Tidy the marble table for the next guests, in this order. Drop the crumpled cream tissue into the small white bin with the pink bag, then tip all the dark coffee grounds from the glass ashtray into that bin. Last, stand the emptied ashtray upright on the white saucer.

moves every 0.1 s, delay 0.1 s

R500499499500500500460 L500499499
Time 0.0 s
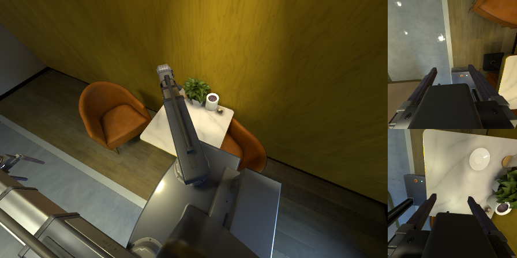C561 R458675399500600500543500590080e466612375 L291675285500600500543500590080e313612274

R505499502502502500460
R514499507505505501460
R525498513508509501500
R533497517510512502500
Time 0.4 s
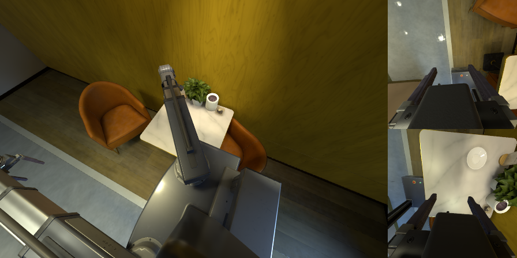C561 R463675401499600505548496587071e470612374 L291675285500600500543500590080e313612274

R538496519512514502460
R541495521513516502463
R543494522513517501500
R543493523513517502500
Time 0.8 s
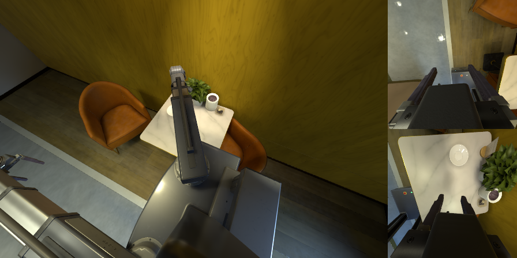C561 R478673410499598521565484574040e482612371 L291675285500600500543500590080e313612274

R543491523513516502500
R543490523513516502500
R544489523513517502500
R543489523512517503500
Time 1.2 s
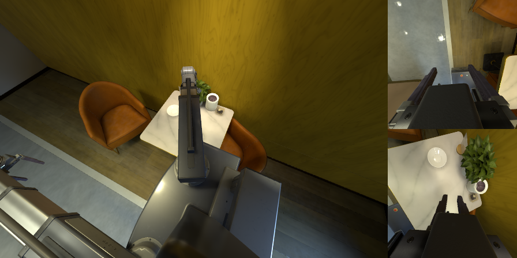C561 R495670419503593537580476555025e494612370 L291675285500600500543500590080e313612274

R544488523512517503500
R543488523512517503500
R544486523512517503500
R544486523512517504500
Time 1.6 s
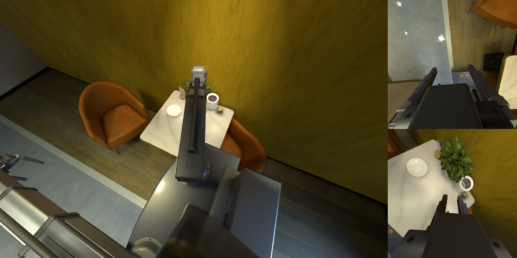C561 R512666428508586550591473531025e504612371 L291675285500600500543500590080e313612274

R544486523512517504500
R544485523512517504500
R544485523512517504500
R545485523512517505500
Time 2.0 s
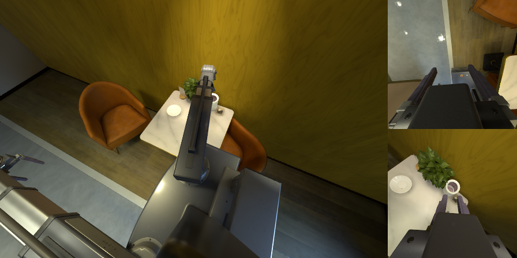C561 R529661437516578560597476505025e514612374 L291675285500600500543500590080e313612274

R545485523512517505500
R545484523512517505500
R545484523512517505500
R544485523512516506500
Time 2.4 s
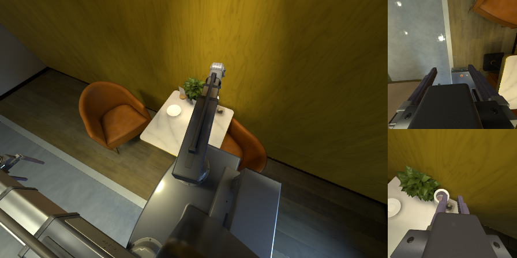C561 R544657445524571566597483483025e521612378 L291675285500600500543500590080e313612274

R543485522512515506500
R541486521511515506500
R535487518510513505500
R527490514508510504500
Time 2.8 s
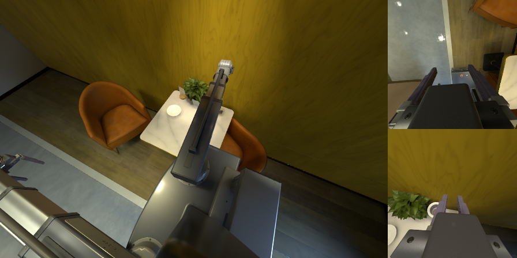C561 R562651454533562571592496460025e533612386 L291675285500600500543500590080e313612274

R516493508505506502500
R507495503
hold
hold
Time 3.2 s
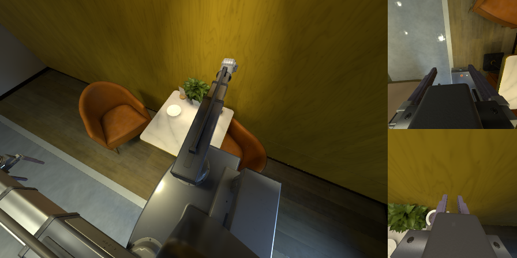C561 R567650457536560572589500455025e535612388 L291675285500600500543500590080e313612274

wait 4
R499499498
hold
hold
hold
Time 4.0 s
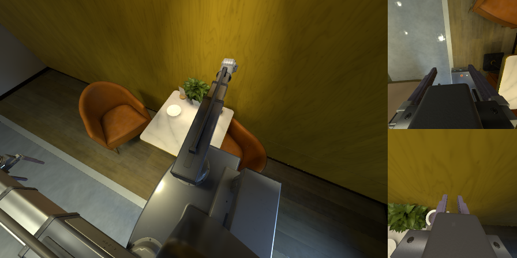C561 R566650456536560572589500455025e535612388 L291675285500600500543500590080e313612274

hold
R500500499 L500501499
R500503499e500505500 L500504499e500505500
R500507499e500509500 L500509500e500509500
R499512499e500513500 L500513500e500513500
R499515499e500517500 L499516500e500517500
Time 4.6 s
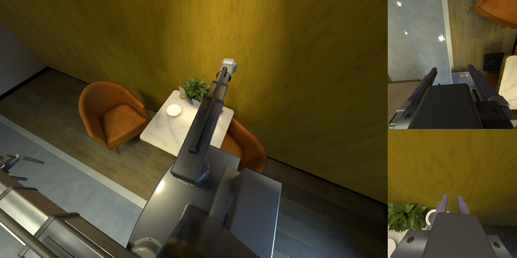C561 R567650456536560572589500455025e535612388 L291675285500600500543500590080e313612274

R499519499e500520500 L499519499e500520500
R500522499e501522501 L499523499e500522500
R500525500e501524501 L500526499e500524499
R500528500e501525502 L500529499e500525500
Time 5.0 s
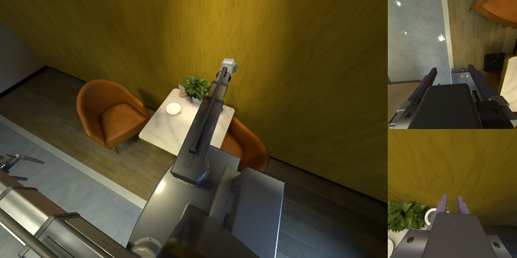C561 R566650456536560572589500455025e535613388 L291675285500600500543500590080e313613274

R500529499e501525502 L500531499e500525500
R499528499e501525501 L500531499e500525500
R500527499e501525501 L500531499e500525500
R499527499e501525501 L500531499e500525500
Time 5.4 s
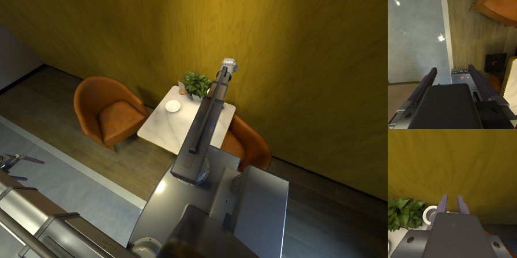C561 R566650457535561571589500455025e535613389 L291675285500600500543500590080e313613274

R500526499e501525500 L499531499e500525500
R499527499e500525501 L499532499e500525500
R500527499e501525501 L499532499e500525500
R500527499e501525501 L500532499e500525500
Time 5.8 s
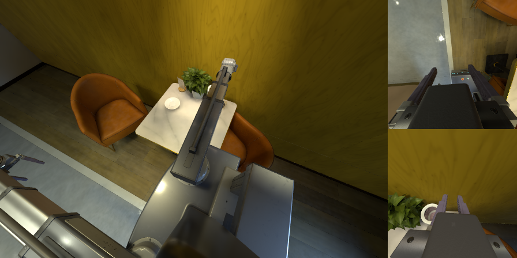C561 R566651456535561571589500455025e535613389 L291675285500600500543500590080e313613274

R500527499e501525501 L500532499e500525500
R499527499e500525501 L500532500e500525500
R499526499e500525500 L500530500e500525500
R500526500e500525500 L500531500e500525500
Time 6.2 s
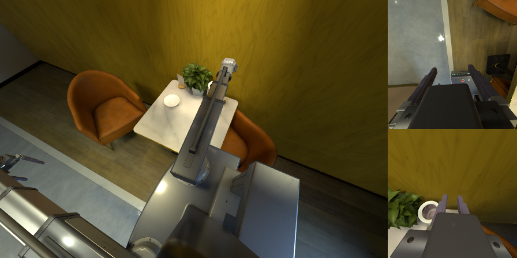C561 R566651456535561571589500455025e535613389 L291675285500600500543500590080e313613274

R500526500e501525501 L500531499e500525500
R500527499e501525501 L499531499e500525500
R499527499e500525500 L499532499e500525500
R500526499e500525500 L499531499e500525500
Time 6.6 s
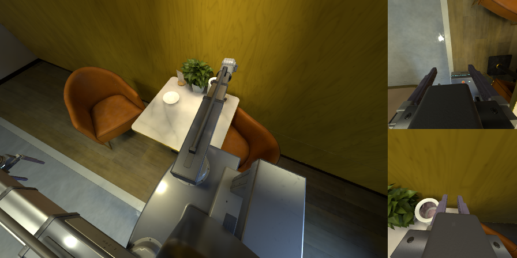C561 R566651456535561571589500455025e535613389 L291675285500600500543500590080e313613274

R500526499e500525500 L500531499e500525500
R500526499e501525500 L500531499e500525500
R499527499e500525500 L500531499e500525500
R499526499e500525500 L500531500e500525500
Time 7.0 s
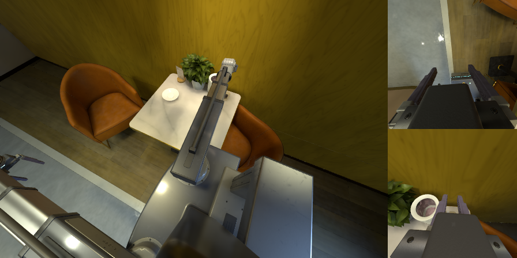C561 R567650456535561571589500455025e535613389 L291675285500600500543500590080e313613274

R500526499e500525500 L500531500e500525500
R500527500e501525501 L500532500e500525500
R500527500e501525501 L500531499e500525500
R499527499e500525501 L500531499e500525500
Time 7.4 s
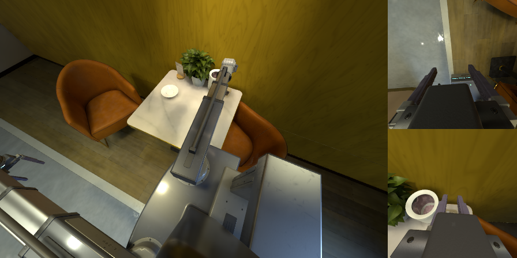C561 R567651457535561571589500455025e535613389 L291675285500600500543500590080e313613274

R499526499e500525500 L499531499e500525500
R500526499e500525500 L499531499e500525500
R500526500e501525501 L499531499e500525500
R500526499e501525500 L500531499e500525500
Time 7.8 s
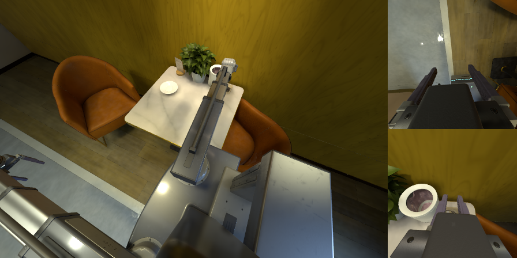C561 R566650456535561571589500455025e535613389 L291675285500600500543500590080e313613274

R500527499e500525500 L500531500e500525500
R500527499e501525500 L500531500e500525500
R500526500e500525500 L500530500e500525500
R500523500e500525499 L500527499e500525500
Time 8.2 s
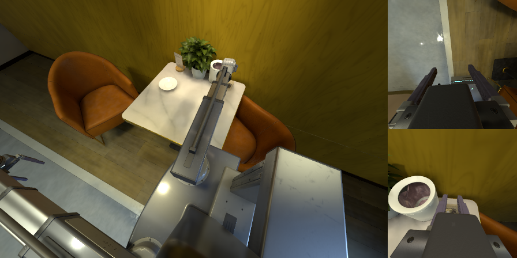C561 R567651456535561571589500455025e535613389 L291675285500600500543500590080e313613274

R499519499e499524497 L500524499e500524500
R499515499e499519498 L500518499e500519500
R499510499e500512499 L500512499e500512500
R500506499e500507500 L500506500e500507500
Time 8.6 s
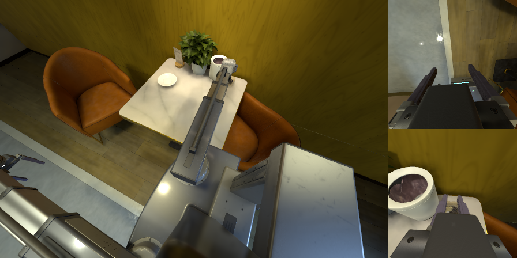C561 R566650457536560572589500455025e535612388 L291675285500600500543500590080e313612274

Re500504500 L499503500
hold
hold
hold
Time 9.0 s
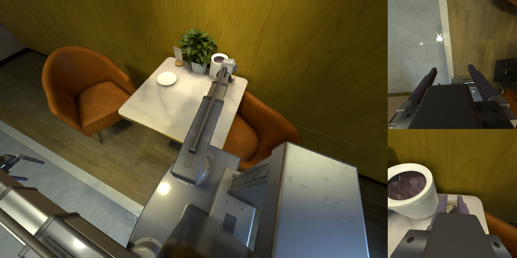C561 R566650456536560572589500455025e535612388 L291675285500600500543500590080e313612274

R500500500 L500501499
R500506500e500508500 L500507499e500508499
R500515500e500516500 L500516499e500516500
R500522499e500523500 L500523500e500523500
R500523499e500525500 L500524500e500525500
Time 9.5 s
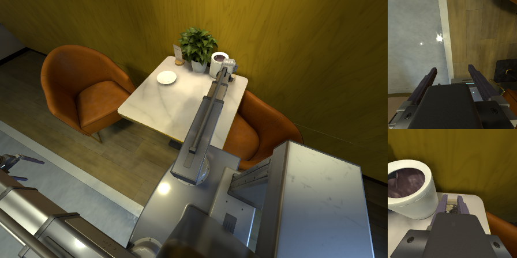C561 R567650457536560572589500455025e535612388 L291675285500600500543500590080e313612274

R500518499e500520500 L500519500e500520500
R499510500e500511500 L500511499e500511500
L500503499
hold
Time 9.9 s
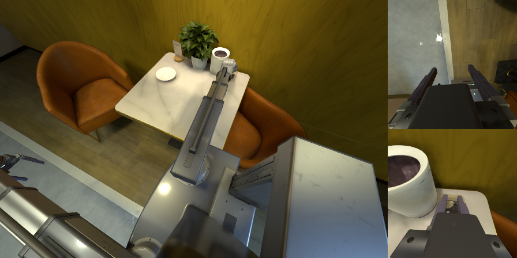C561 R566650457536560572589500455025e535612388 L291675285500600500543500590080e313612274

R500498499
R500498499
hold
R499500499499500501504
R498505499497499502500
R498510499494499503500
R498514500492499504500
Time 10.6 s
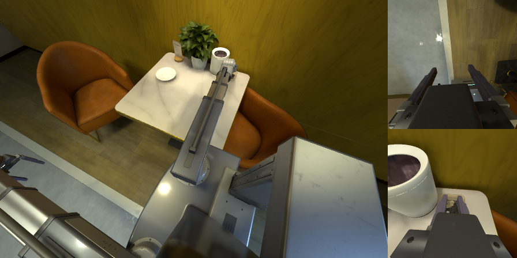C561 R566651456534562571590500456028e536612389 L291675285500600500543500590080e313612274

R498516500490499505500
R499517500489499505500
R500516499489500505500
R500513499491500504500
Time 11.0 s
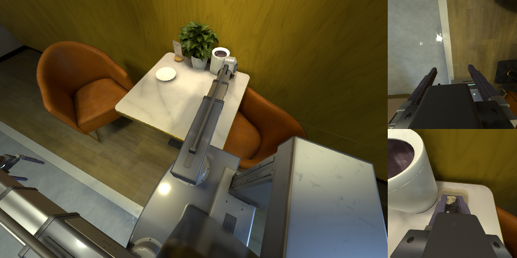C561 R566658457530572562590500457029e538612395 L291675285500600500543500590080e313612274

R500509499494500503472
R500505499496500502500
R500502499
R500501500499500501500
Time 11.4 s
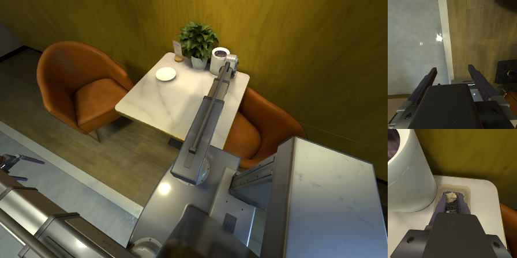C561 R566661456527578557590500457025e540612398 L291675285500600500543500590080e313612274

hold
R500499500
R500499499
hold
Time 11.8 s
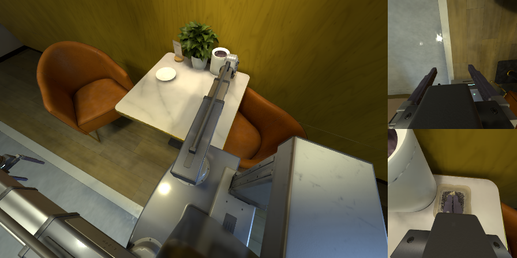C561 R566661457526579556590501457002e540612398 L291675285500600500543500590080e313612274

R500498500500500499500
R500495500502500498500
R500491500505500497500
R500484499509500496500
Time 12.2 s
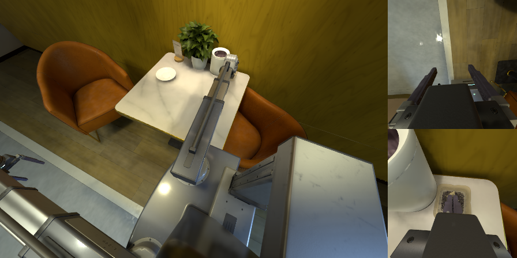C561 R566661457527578557590500457002e539612398 L291675285500600500543500590080e313612274

R500479499512500495500
R500476499513500494500
R500477500512500494500
R500481500509500495500
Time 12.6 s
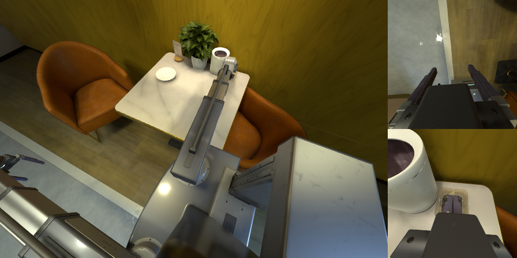C561 R566654456532566568590500457001e536612390 L291675285500600500543500590080e313612274

R499487499506500497500
R499492499
hold
R500498500
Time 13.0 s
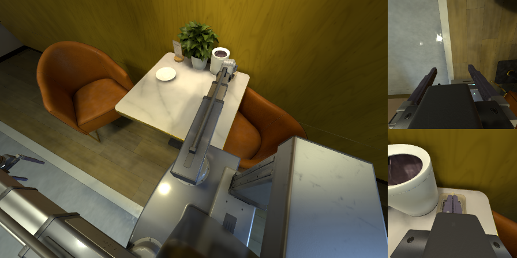C561 R565650456534560573590500457001e535612387 L291675285500600500543500590080e313612274

R500498500500500500500
hold
hold
hold
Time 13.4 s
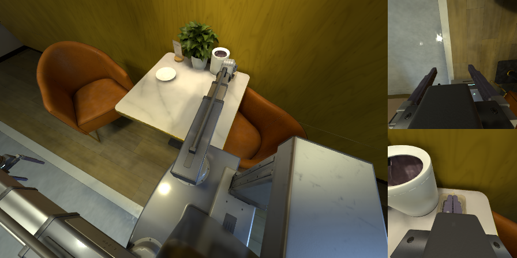C561 R566649456535559573590500457001e535612387 L291675285500600500543500590080e313612274

R501499500
hold
hold
hold
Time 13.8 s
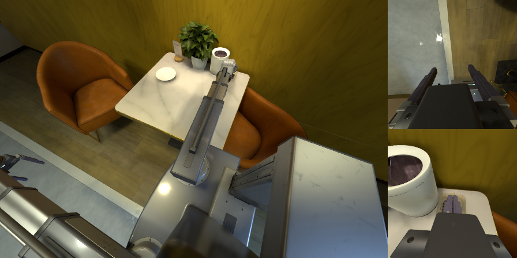C561 R566650457534560573590500457001e535612388 L291675285500600500543500590080e313612274

hold
hold
hold
hold
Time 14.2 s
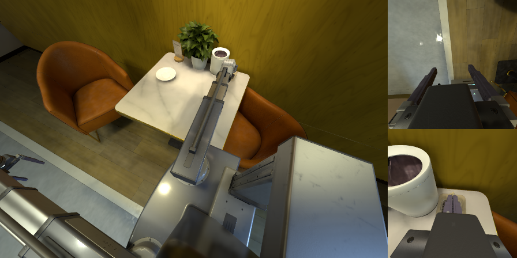C561 R566650457534560573590500457001e535612388 L291675285500600500543500590080e313612274

hold
hold
R499497499501500500500
R498491498504499499500
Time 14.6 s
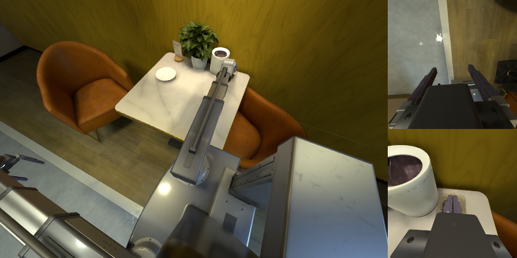C561 R566650457534560573590500457001e535612388 L291675285500600500543500590080e313612274

R497484497508498498500
R497476496512497497500
R496470496515496496500
R494465496517496495500
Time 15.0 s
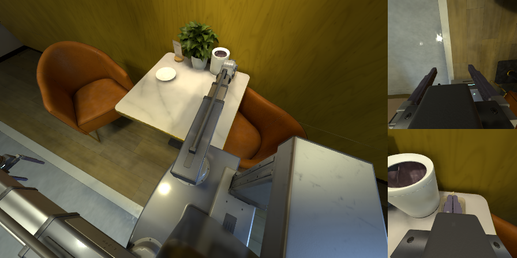C561 R565645456534552578591502459001e534612383 L291675285500600500543500590080e313612274

R492462497518496495500
R489461499518495494500
R486461502517495494500
R478467512514494494500
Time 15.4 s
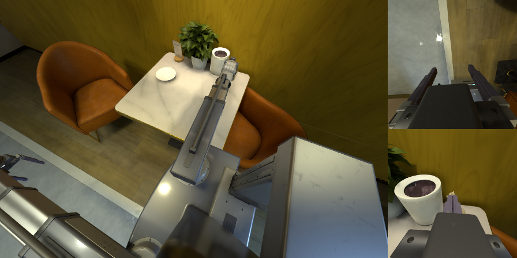C561 R562630455531528591594504466001e532612375 L291675285500600500543500590080e313612274

R471476522510493495500
R467489530504491496500
R467499532499490498500
R471505529497491499500
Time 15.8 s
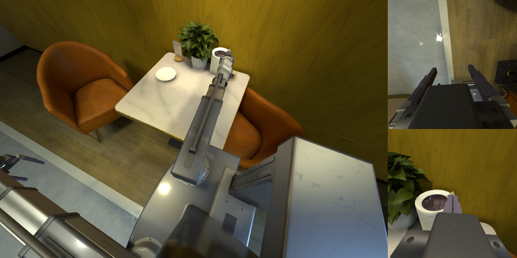C561 R551623464523517596597502476001e528612381 L291675285500600500543500590080e313612274

R478505522497493499500
R487503512
hold
hold
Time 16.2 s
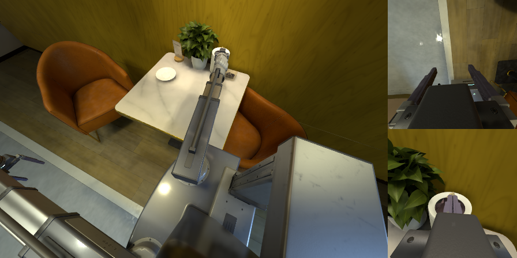C561 R544625471516520597599500483001e526612387 L291675285500600500543500590080e313612274

hold
R500499499500500500500
hold
hold
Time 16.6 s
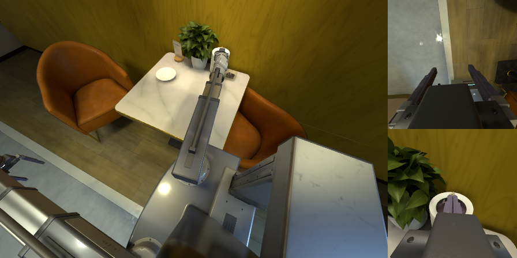C561 R544625471516520597599500484001e526612387 L291675285500600500543500590080e313612274

hold
hold
hold
hold
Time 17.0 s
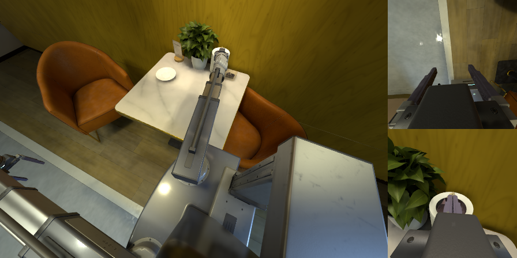C561 R544625471516520597599500484001e526612387 L291675285500600500543500590080e313612274

hold
hold
R500498499500500500533
hold
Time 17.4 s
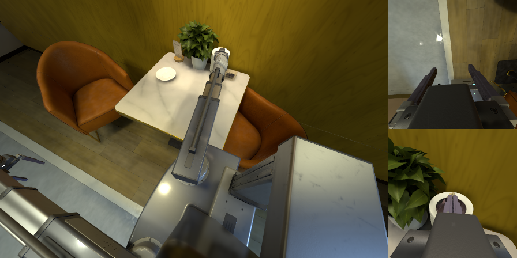C561 R544625471516520597599500484001e526612387 L291675285500600500543500590080e313612274

hold
hold
hold
hold
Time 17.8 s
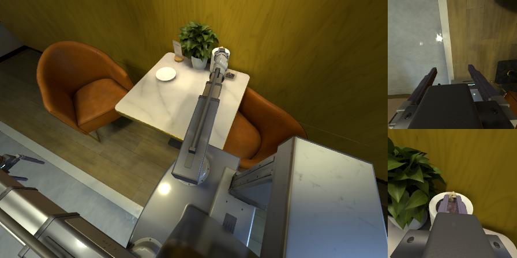C561 R544625471516520597599500484027e526612387 L291675285500600500543500590080e313612274

hold
hold
hold
R507497494501502500500
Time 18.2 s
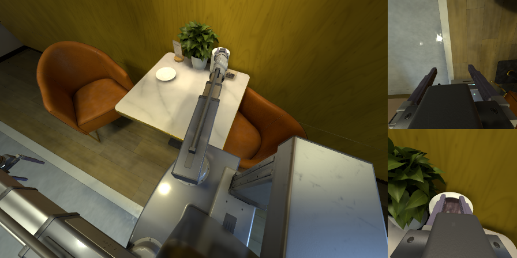C561 R544625471516520597599500484034e526612387 L291675285500600500543500590080e313612274

R515495486502504501500
R526493478503507501500
R532494473502509501500
R537499470500510502500
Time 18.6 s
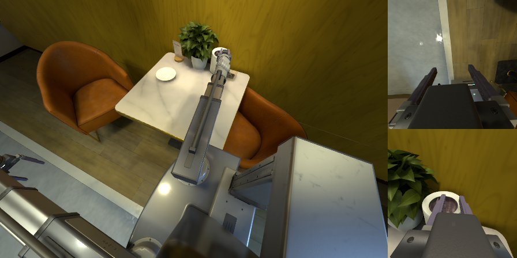C561 R552623464524518596597502476034e529612381 L291675285500600500543500590080e313612274

R538506470497509503500
R537516474493509504500
R532524479488508504500
R527528485486507503500
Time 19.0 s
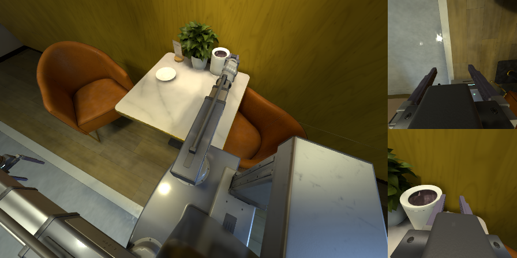C561 R566629454533526591593503465034e535612375 L291675285500600500543500590080e313612274

R522527488486506503500
R516522492488506503500
R511516493491505502500
R507509496
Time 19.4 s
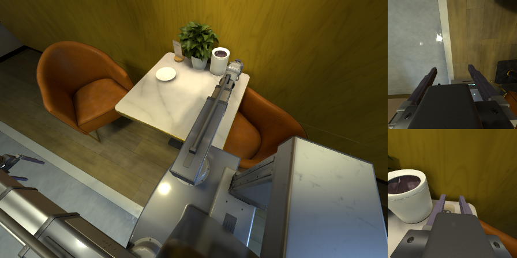C561 R573638451539541583590501457034e538612376 L291675285500600500543500590080e313612274

hold
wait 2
R499500499500500500500
R499504499e500504500 L499504500e500504500
R499511500e500512500 L499512500e500512500
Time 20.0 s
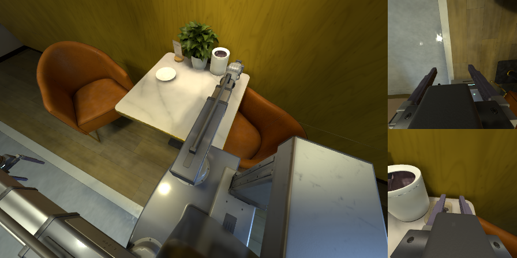C561 R574639450539543581590500457034e538612377 L291675285500600500543500590080e313612274

R500520500e500520501 L500521500e500520500
R500525500e501524501 L500526499e501524500
R500500501 L500499501
hold
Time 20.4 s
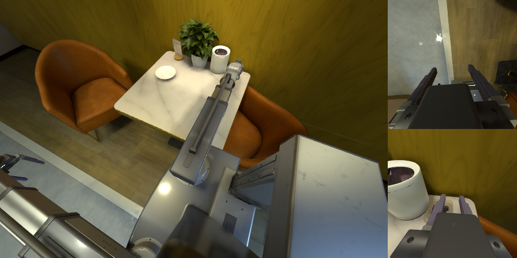C561 R573639451539543582590500457034e538612377 L291675285500600500543500590080e313612275

hold
hold
hold
hold
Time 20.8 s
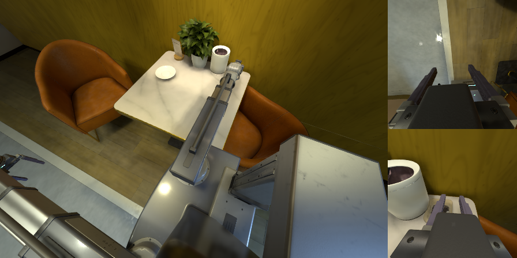C561 R573639451539543582590500457034e538612377 L291675285500600500543500590080e313612274

R500496500 L500496500
R500492500e500493500 L500492500e500493500
R500489500e500490500 L500489500e500490500
hold
hold
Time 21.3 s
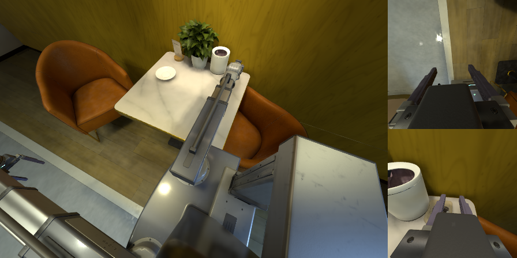C561 R573639451539543581590500457034e538612377 L291675285500600500543500590080e313612274

hold
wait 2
R499505499497500501500
R499513498493500503500
R499522498489500505500
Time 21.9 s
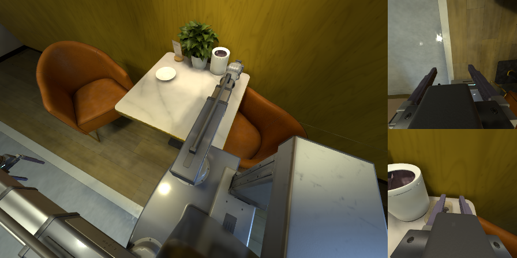C561 R573640451539545581590500457034e539612378 L291675285500600500543500590080e313612274

R499526498487500507500 L500499500
R499523498488499506500
R499518499490499505500
R500514500491500504500
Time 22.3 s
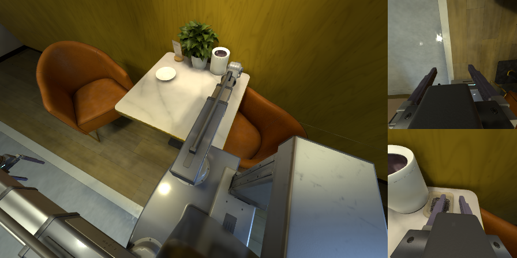C561 R573650450534559573590500457034e541612382 L291675285500600500543500590080e313612274

R501514502491500504500
R501515503491500504500
R502516504490500505500
R501514503491500504500
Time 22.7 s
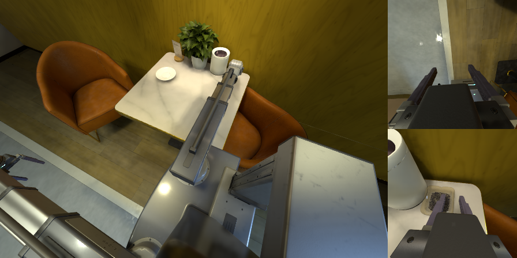C561 R573656451531569565590500457034e544612388 L291675285500600500543500590080e313612274

R501511501493500503500
R500506500495500502500
R500503499
R499501500499500501500
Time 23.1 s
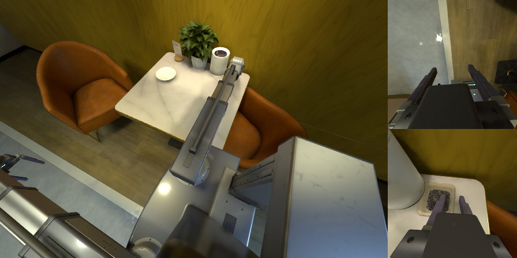C561 R574660452528576559590500457034e546612392 L291675285500600500543500590080e313612274

hold
hold
R500499499500500500466
hold
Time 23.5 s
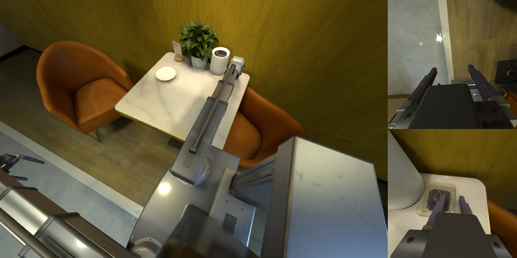C561 R574660452527577558590500457034e546612393 L291675285500600500543500590080e313612274

hold
hold
hold
hold
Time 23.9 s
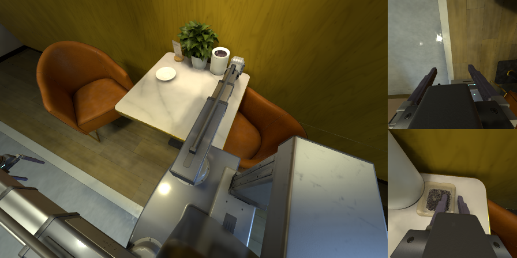C561 R574660452527577558590500457017e546612393 L291675285500600500543500590080e313612274

hold
hold
hold
hold
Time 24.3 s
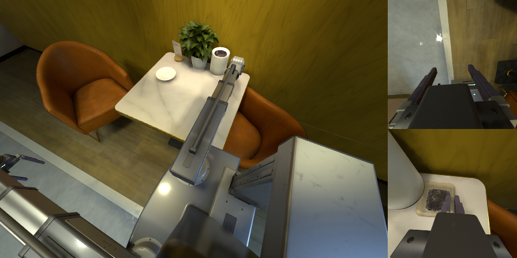C561 R574660452527577558590500457009e546612393 L291675285500600500543500590080e313612274

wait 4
R499497500 L500498499
R499492500e499493500 L500493499e500493500
R499483500e499485500 L499485499e500485500
R500474499e499479498 L499476499e499479500
R500467498e498475496 L499469499e500475500
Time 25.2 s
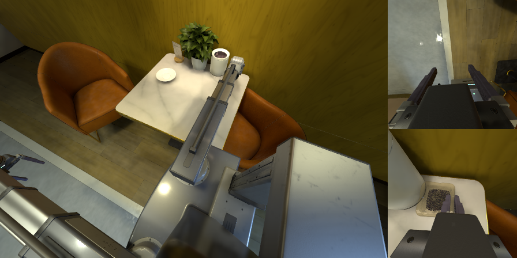C561 R573660452528577558590500457009e546612393 L290675285500600500543500590080e313612274

R500466498e498474495 L500468500e500474500
R499467499e499475497 L500468500e500475500
R500469500e499475499 L500468500e500475500
R500469500e499475499 L500468499e500475500
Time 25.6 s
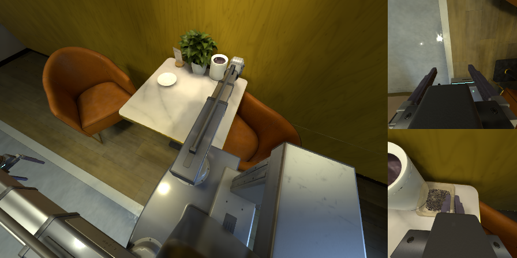C561 R573660452528575559590500457009e545613392 L291675285500600500543500590080e313613274

R500469499e500475499 L500468499e500475500
R499469498e499475498 L500468499e500475500
R499472499e500475500 L499471499e500475500
R499478499e501478503 L499477499e500478500
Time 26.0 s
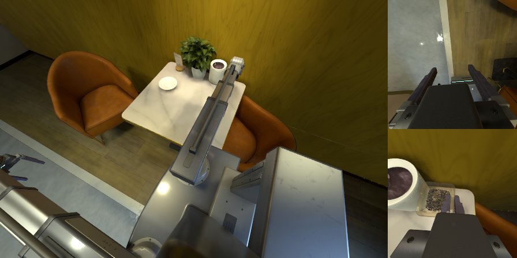C561 R573660452528576559590500457009e545612392 L291675285500600500543500590080e313612274

hold
L500495499
hold
hold
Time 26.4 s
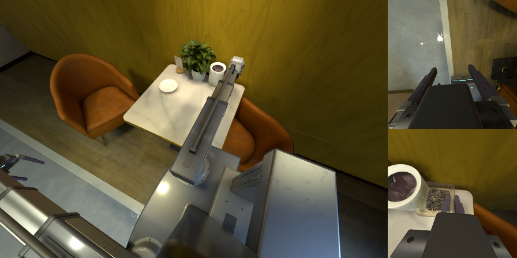C561 R573660452528577558590500457009e546612392 L291675285500600500543500590080e313612274

R502495500501500496500
R504491501502499492500
R506486502503498488500
R507483502503498485500
R506480503503498482500
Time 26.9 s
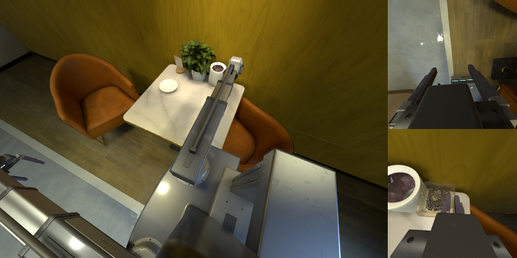C561 R575657452535572560590490459009e542612392 L291675285500600500543500590080e313612274

R503477505503498481500
R500475506503497481500
R497474507503497481500
R493472507504497481500
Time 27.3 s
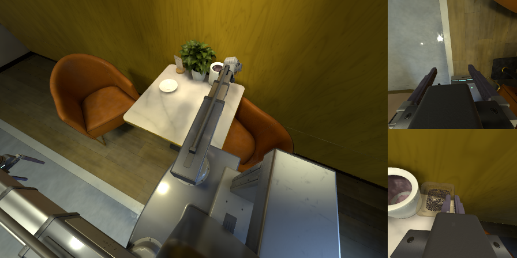C561 R577651454548561563587472460009e537612391 L291675285500600500543500590080e313612274

R488471509504496481500
R482471511503495482500
R476472514502495482500
R470478518500494484500
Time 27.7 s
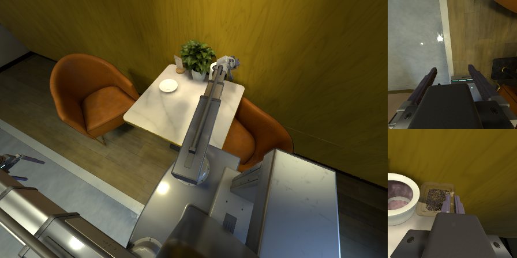C561 R572639459559543568579450464009e526612392 L291675285500600500543500590080e313612274

R466485521497494486500
R468493520495495490500
R475499515494496493500
R486500508
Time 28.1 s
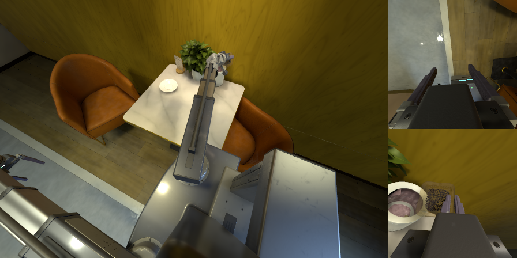C561 R560635466561536571571436472009e516612398 L291675285500600500543500590080e313612274

hold
hold
hold
hold
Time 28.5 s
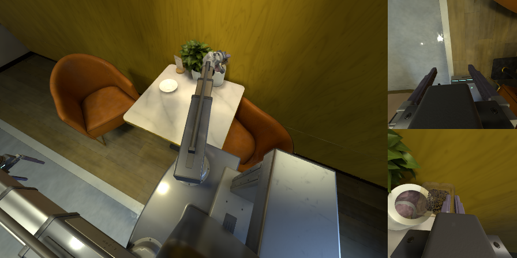C561 R557635468560537571570434474009e515612399 L291675285500600500543500590080e313612274

hold
R500498498
hold
hold
R500498499
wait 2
R499499501497498496500
R498499503493496492500
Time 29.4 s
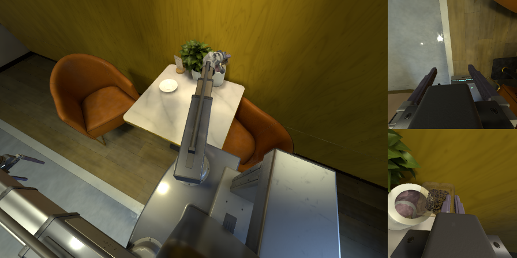C561 R558635468560537571570433475009e515612399 L291675285500600500543500590080e313612274

R497499505490494489500
R497499506489493487500
R496498506488492486500
R495498506488492485500
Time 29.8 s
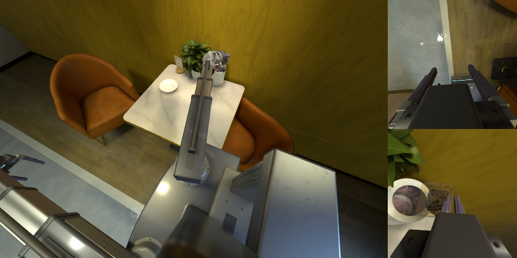C561 R557636470560537570562423488009e515612401 L291675285500600500543500590080e313612274

R494496506489492485500
R494495507489492485500
R493494507490493484500
R493493506490493484500
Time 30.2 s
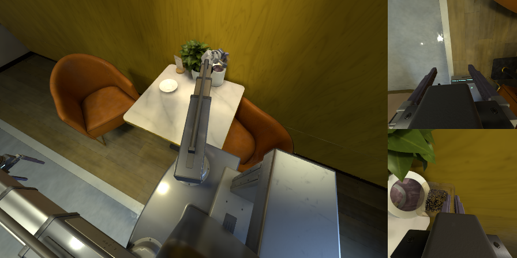C561 R555635473560536571544410509009e513612404 L291675285500600500543500590080e313612274

R492493506490493484500
R492492505490493483500
R491490505491493483500
R491487504492494482500
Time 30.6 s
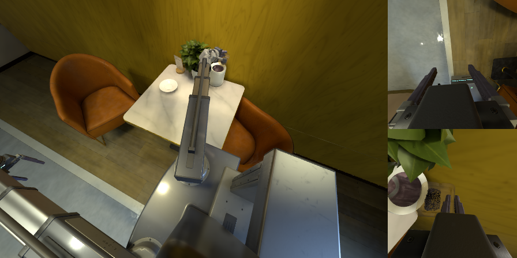C561 R552634475561534572525406523009e511612406 L291675285500600500543500590080e313612274

R491486503494495483500
R491485503495495483500
R492485501495495484500
R493485499496496485500
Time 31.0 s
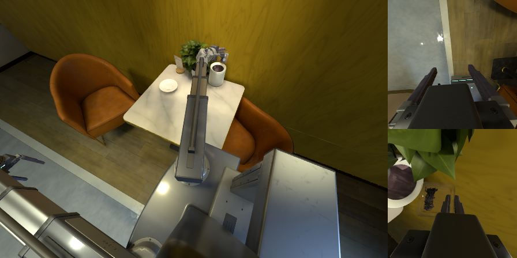C561 R548629478563526574498406534009e506612406 L291675285500600500543500590080e313612274

R495484498496497485500
R496484497496497485500
R497484497496498485500
R497483497497498485500
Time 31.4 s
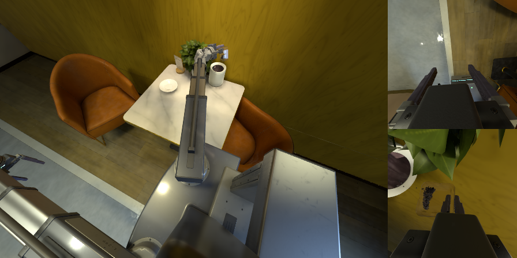C561 R547624477564518575478411540009e504612405 L291675285500600500543500590080e313612274

R495482498497498485500
R493482499497498485500
R492482499497499484500
R492482500497499484500
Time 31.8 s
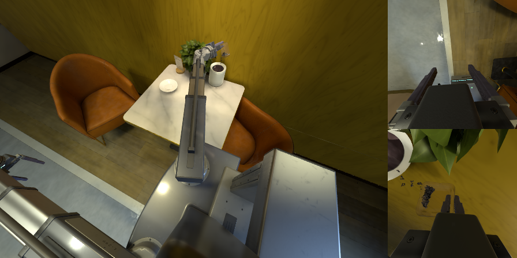C561 R544618477564509576460419543009e502612404 L291675285500600500543500590080e313612274

R492483500497500485500
R492483501497500485500
R492484501496500485500
R491484502496500484500
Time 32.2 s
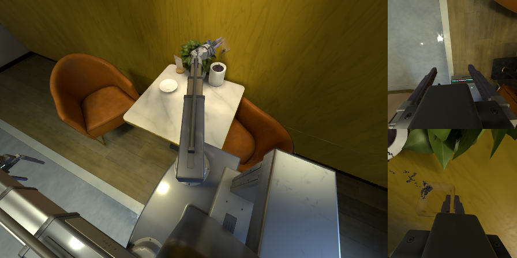C561 R542612477565499576445430546009e499612405 L291675285500600500543500590080e313612274

R491485503496500485500
R492485503496501485500
R493485503495501484500
R492486502495502484500
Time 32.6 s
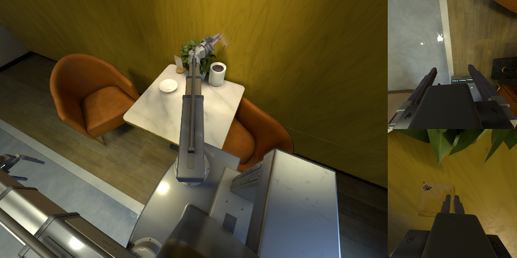C561 R538607479565492576433446551009e497612406 L291675285500600500543500590080e313612274

R493488502495501486500
R494490502497501489500
R497493501498501494500
hold
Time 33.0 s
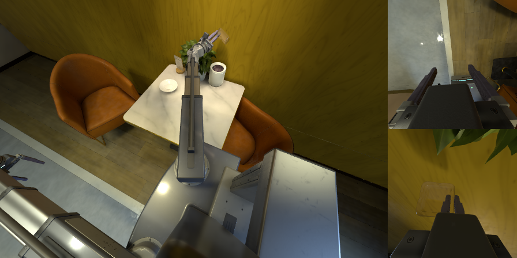C561 R536604480564486575426461555009e495612408 L291675285500600500543500590080e313612274

R499497499500500499500
hold
R500498498
hold
R498502490502500504500
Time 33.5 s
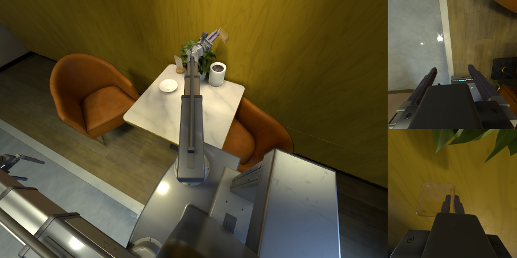C561 R536603480564485575426461555009e495612408 L291675285500600500543500590080e313612274

R496507478504500510500
R492513464506500517500
R490518454507499521500
R487523447508499526500
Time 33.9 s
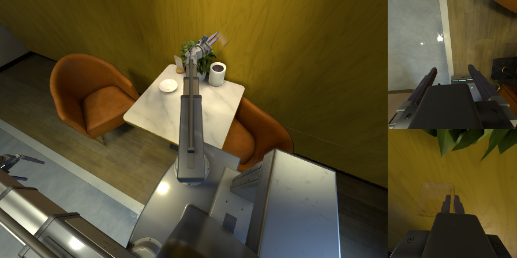C561 R534607471566492575433447553009e492612396 L291675285500600500543500590080e313612274

R484526444509500529500
R480530446509501531500
R476531451508502531500
R472533457507502532500
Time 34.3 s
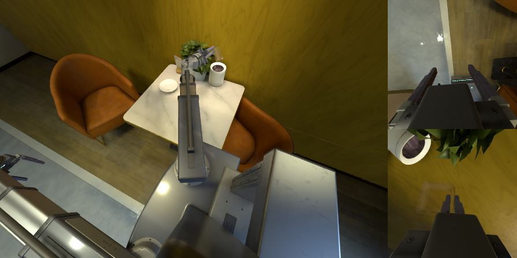C561 R527618451566509575460420545009e487612376 L291675285500600500543500590080e313612274

R469534463506503532500
R466535471505503532500
R462535478504503533500
R459534485503504533500
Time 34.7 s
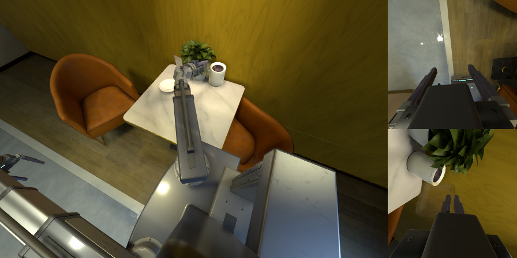C561 R516630438561528574495408539009e482612367 L291675285500600500543500590080e313612274

R458533491503504533500
R456532499502504533500
R455530505501504533500
R453529511500505533500
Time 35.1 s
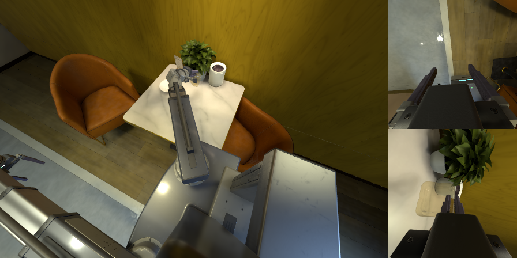C561 R498645435545552573542416534009e475612365 L291675285500600500543500590080e313612274

R452526516499505533500
R451523522498505533500
R452520526498504533500
R452517530497504533500
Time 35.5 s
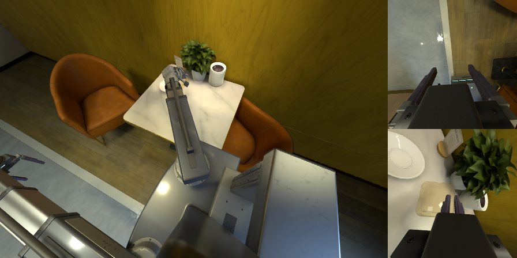C561 R480655442524568570576442530009e471612375 L291675285500600500543500590080e313612274

R453513533496505533500
R456508533495505530500
R462504530495504527500
R470501523496502521500
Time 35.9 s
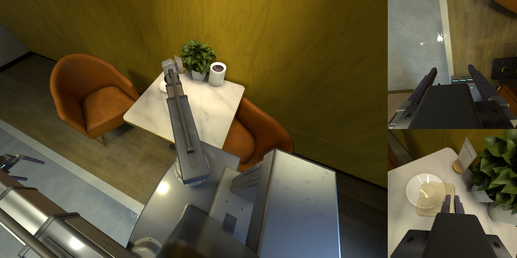C561 R462660454498576565594480527009e469612390 L291675285500600500543500590080e313612274

R479499517497501516500
R489498509498501509500
R496497504
hold
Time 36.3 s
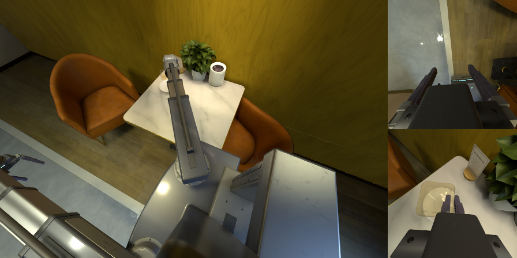C561 R454660460485577562597499525009e469612396 L291675285500600500543500590080e313612274

hold
R500498499500500501500
hold
hold
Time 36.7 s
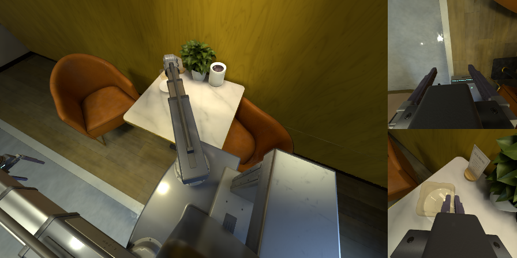C561 R454660460484577562597500525009e469612397 L291675285500600500543500590080e313612274

R500499498 L500501499
R500504498e501506499 L500505499e500506500
R500512499e500514499 L500513499e500514500
R500521499e500520501 L500522500e500520500
R500528499e500525503 L500529500e500525500
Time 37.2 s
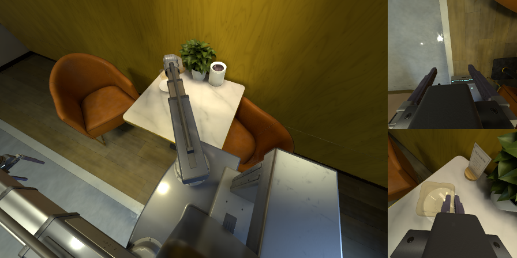C561 R454660460484577562597500525009e469613397 L291675285500600500543500590080e313613274

R500529499e500526503 L500531500e500526500
R500527499e500525502 L500530499e500525500
R500527499e500525501 L500530499e500525500
R500527499e500525501 L500530499e500525500
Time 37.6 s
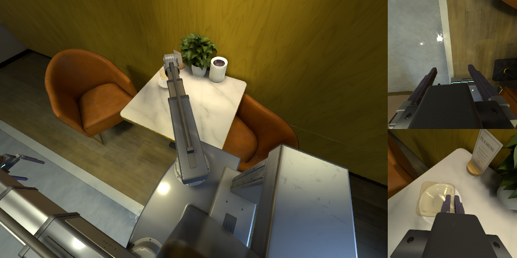C561 R454661460484578561597500525009e469613397 L291675285500600500543500590080e313613274

R500527499e500525501 L500531499e500525500
R500524499e501525499 L500528499e500525500
R500517499e502522496 L500521499e500522500
R500508499e501513497 L500512499e500513500
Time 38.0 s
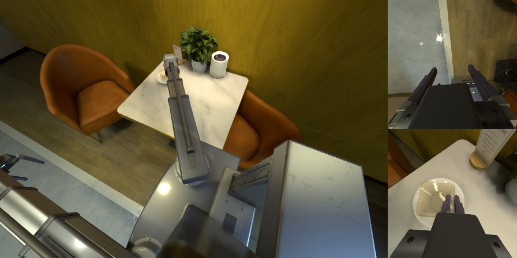C561 R454661460484577561597500525009e469613397 L291675285500600500543500590080e313613274

Re501504499 Le500504500
hold
hold
hold
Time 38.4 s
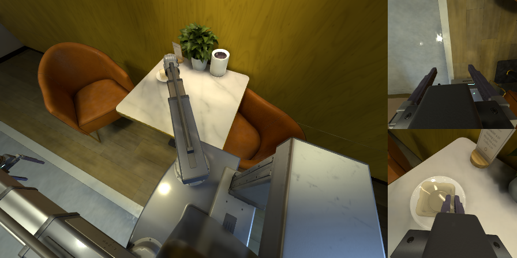C561 R454660460484577562597500525009e469612397 L291675285500600500543500590080e313612274

R500499499500500500519
hold
hold
hold
hold
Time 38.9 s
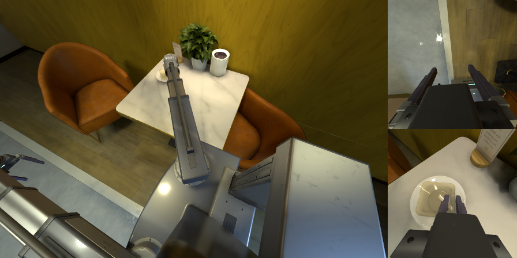C561 R454660460484577562597500525026e469612397 L291675285500600500543500590080e313612274

hold
R501496499502500500500
R501490499506500501500
R501483497510500502500
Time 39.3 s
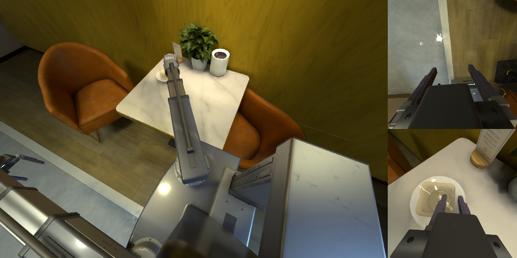C561 R454659460484575564597500525028e470612395 L291675285500600500543500590080e313612274

R501477495514500504500
R503471490516500505540
R505466483518500505540
R507464475519500504540
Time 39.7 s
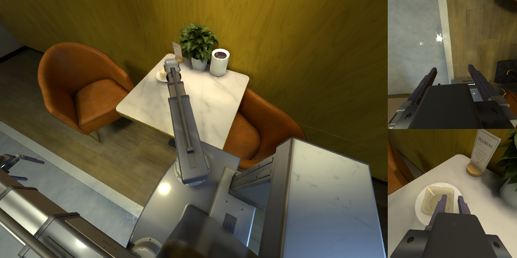C561 R455650457480560578597500525033e473612384 L291675285500600500543500590080e313612274

R508465469518500504540
R508471469514500504538
R507477473511500503500
R504484482507500502500
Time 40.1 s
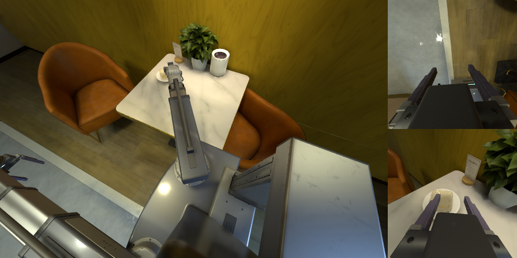C561 R458639446477542588597500525069e477612366 L291675285500600500543500590080e313612274

R502491491
hold
hold
hold
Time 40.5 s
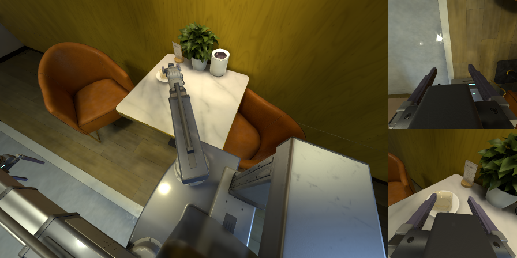C561 R459637443477539589597500525080e478612363 L291675285500600500543500590080e313612274

hold
hold
hold
R500499499
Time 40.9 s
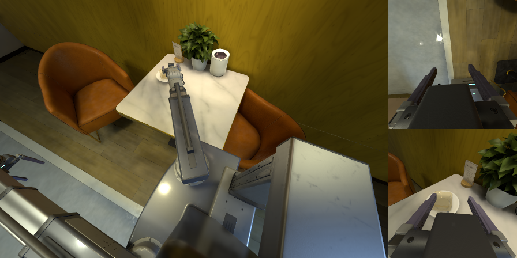C561 R459637443477539589597500525080e478612363 L291675285500600500543500590080e313612274

hold
hold
hold
hold
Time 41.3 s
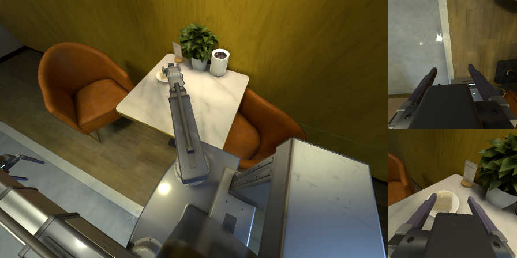C561 R459637443477539589597500525080e478612363 L291675285500600500543500590080e313612274

done
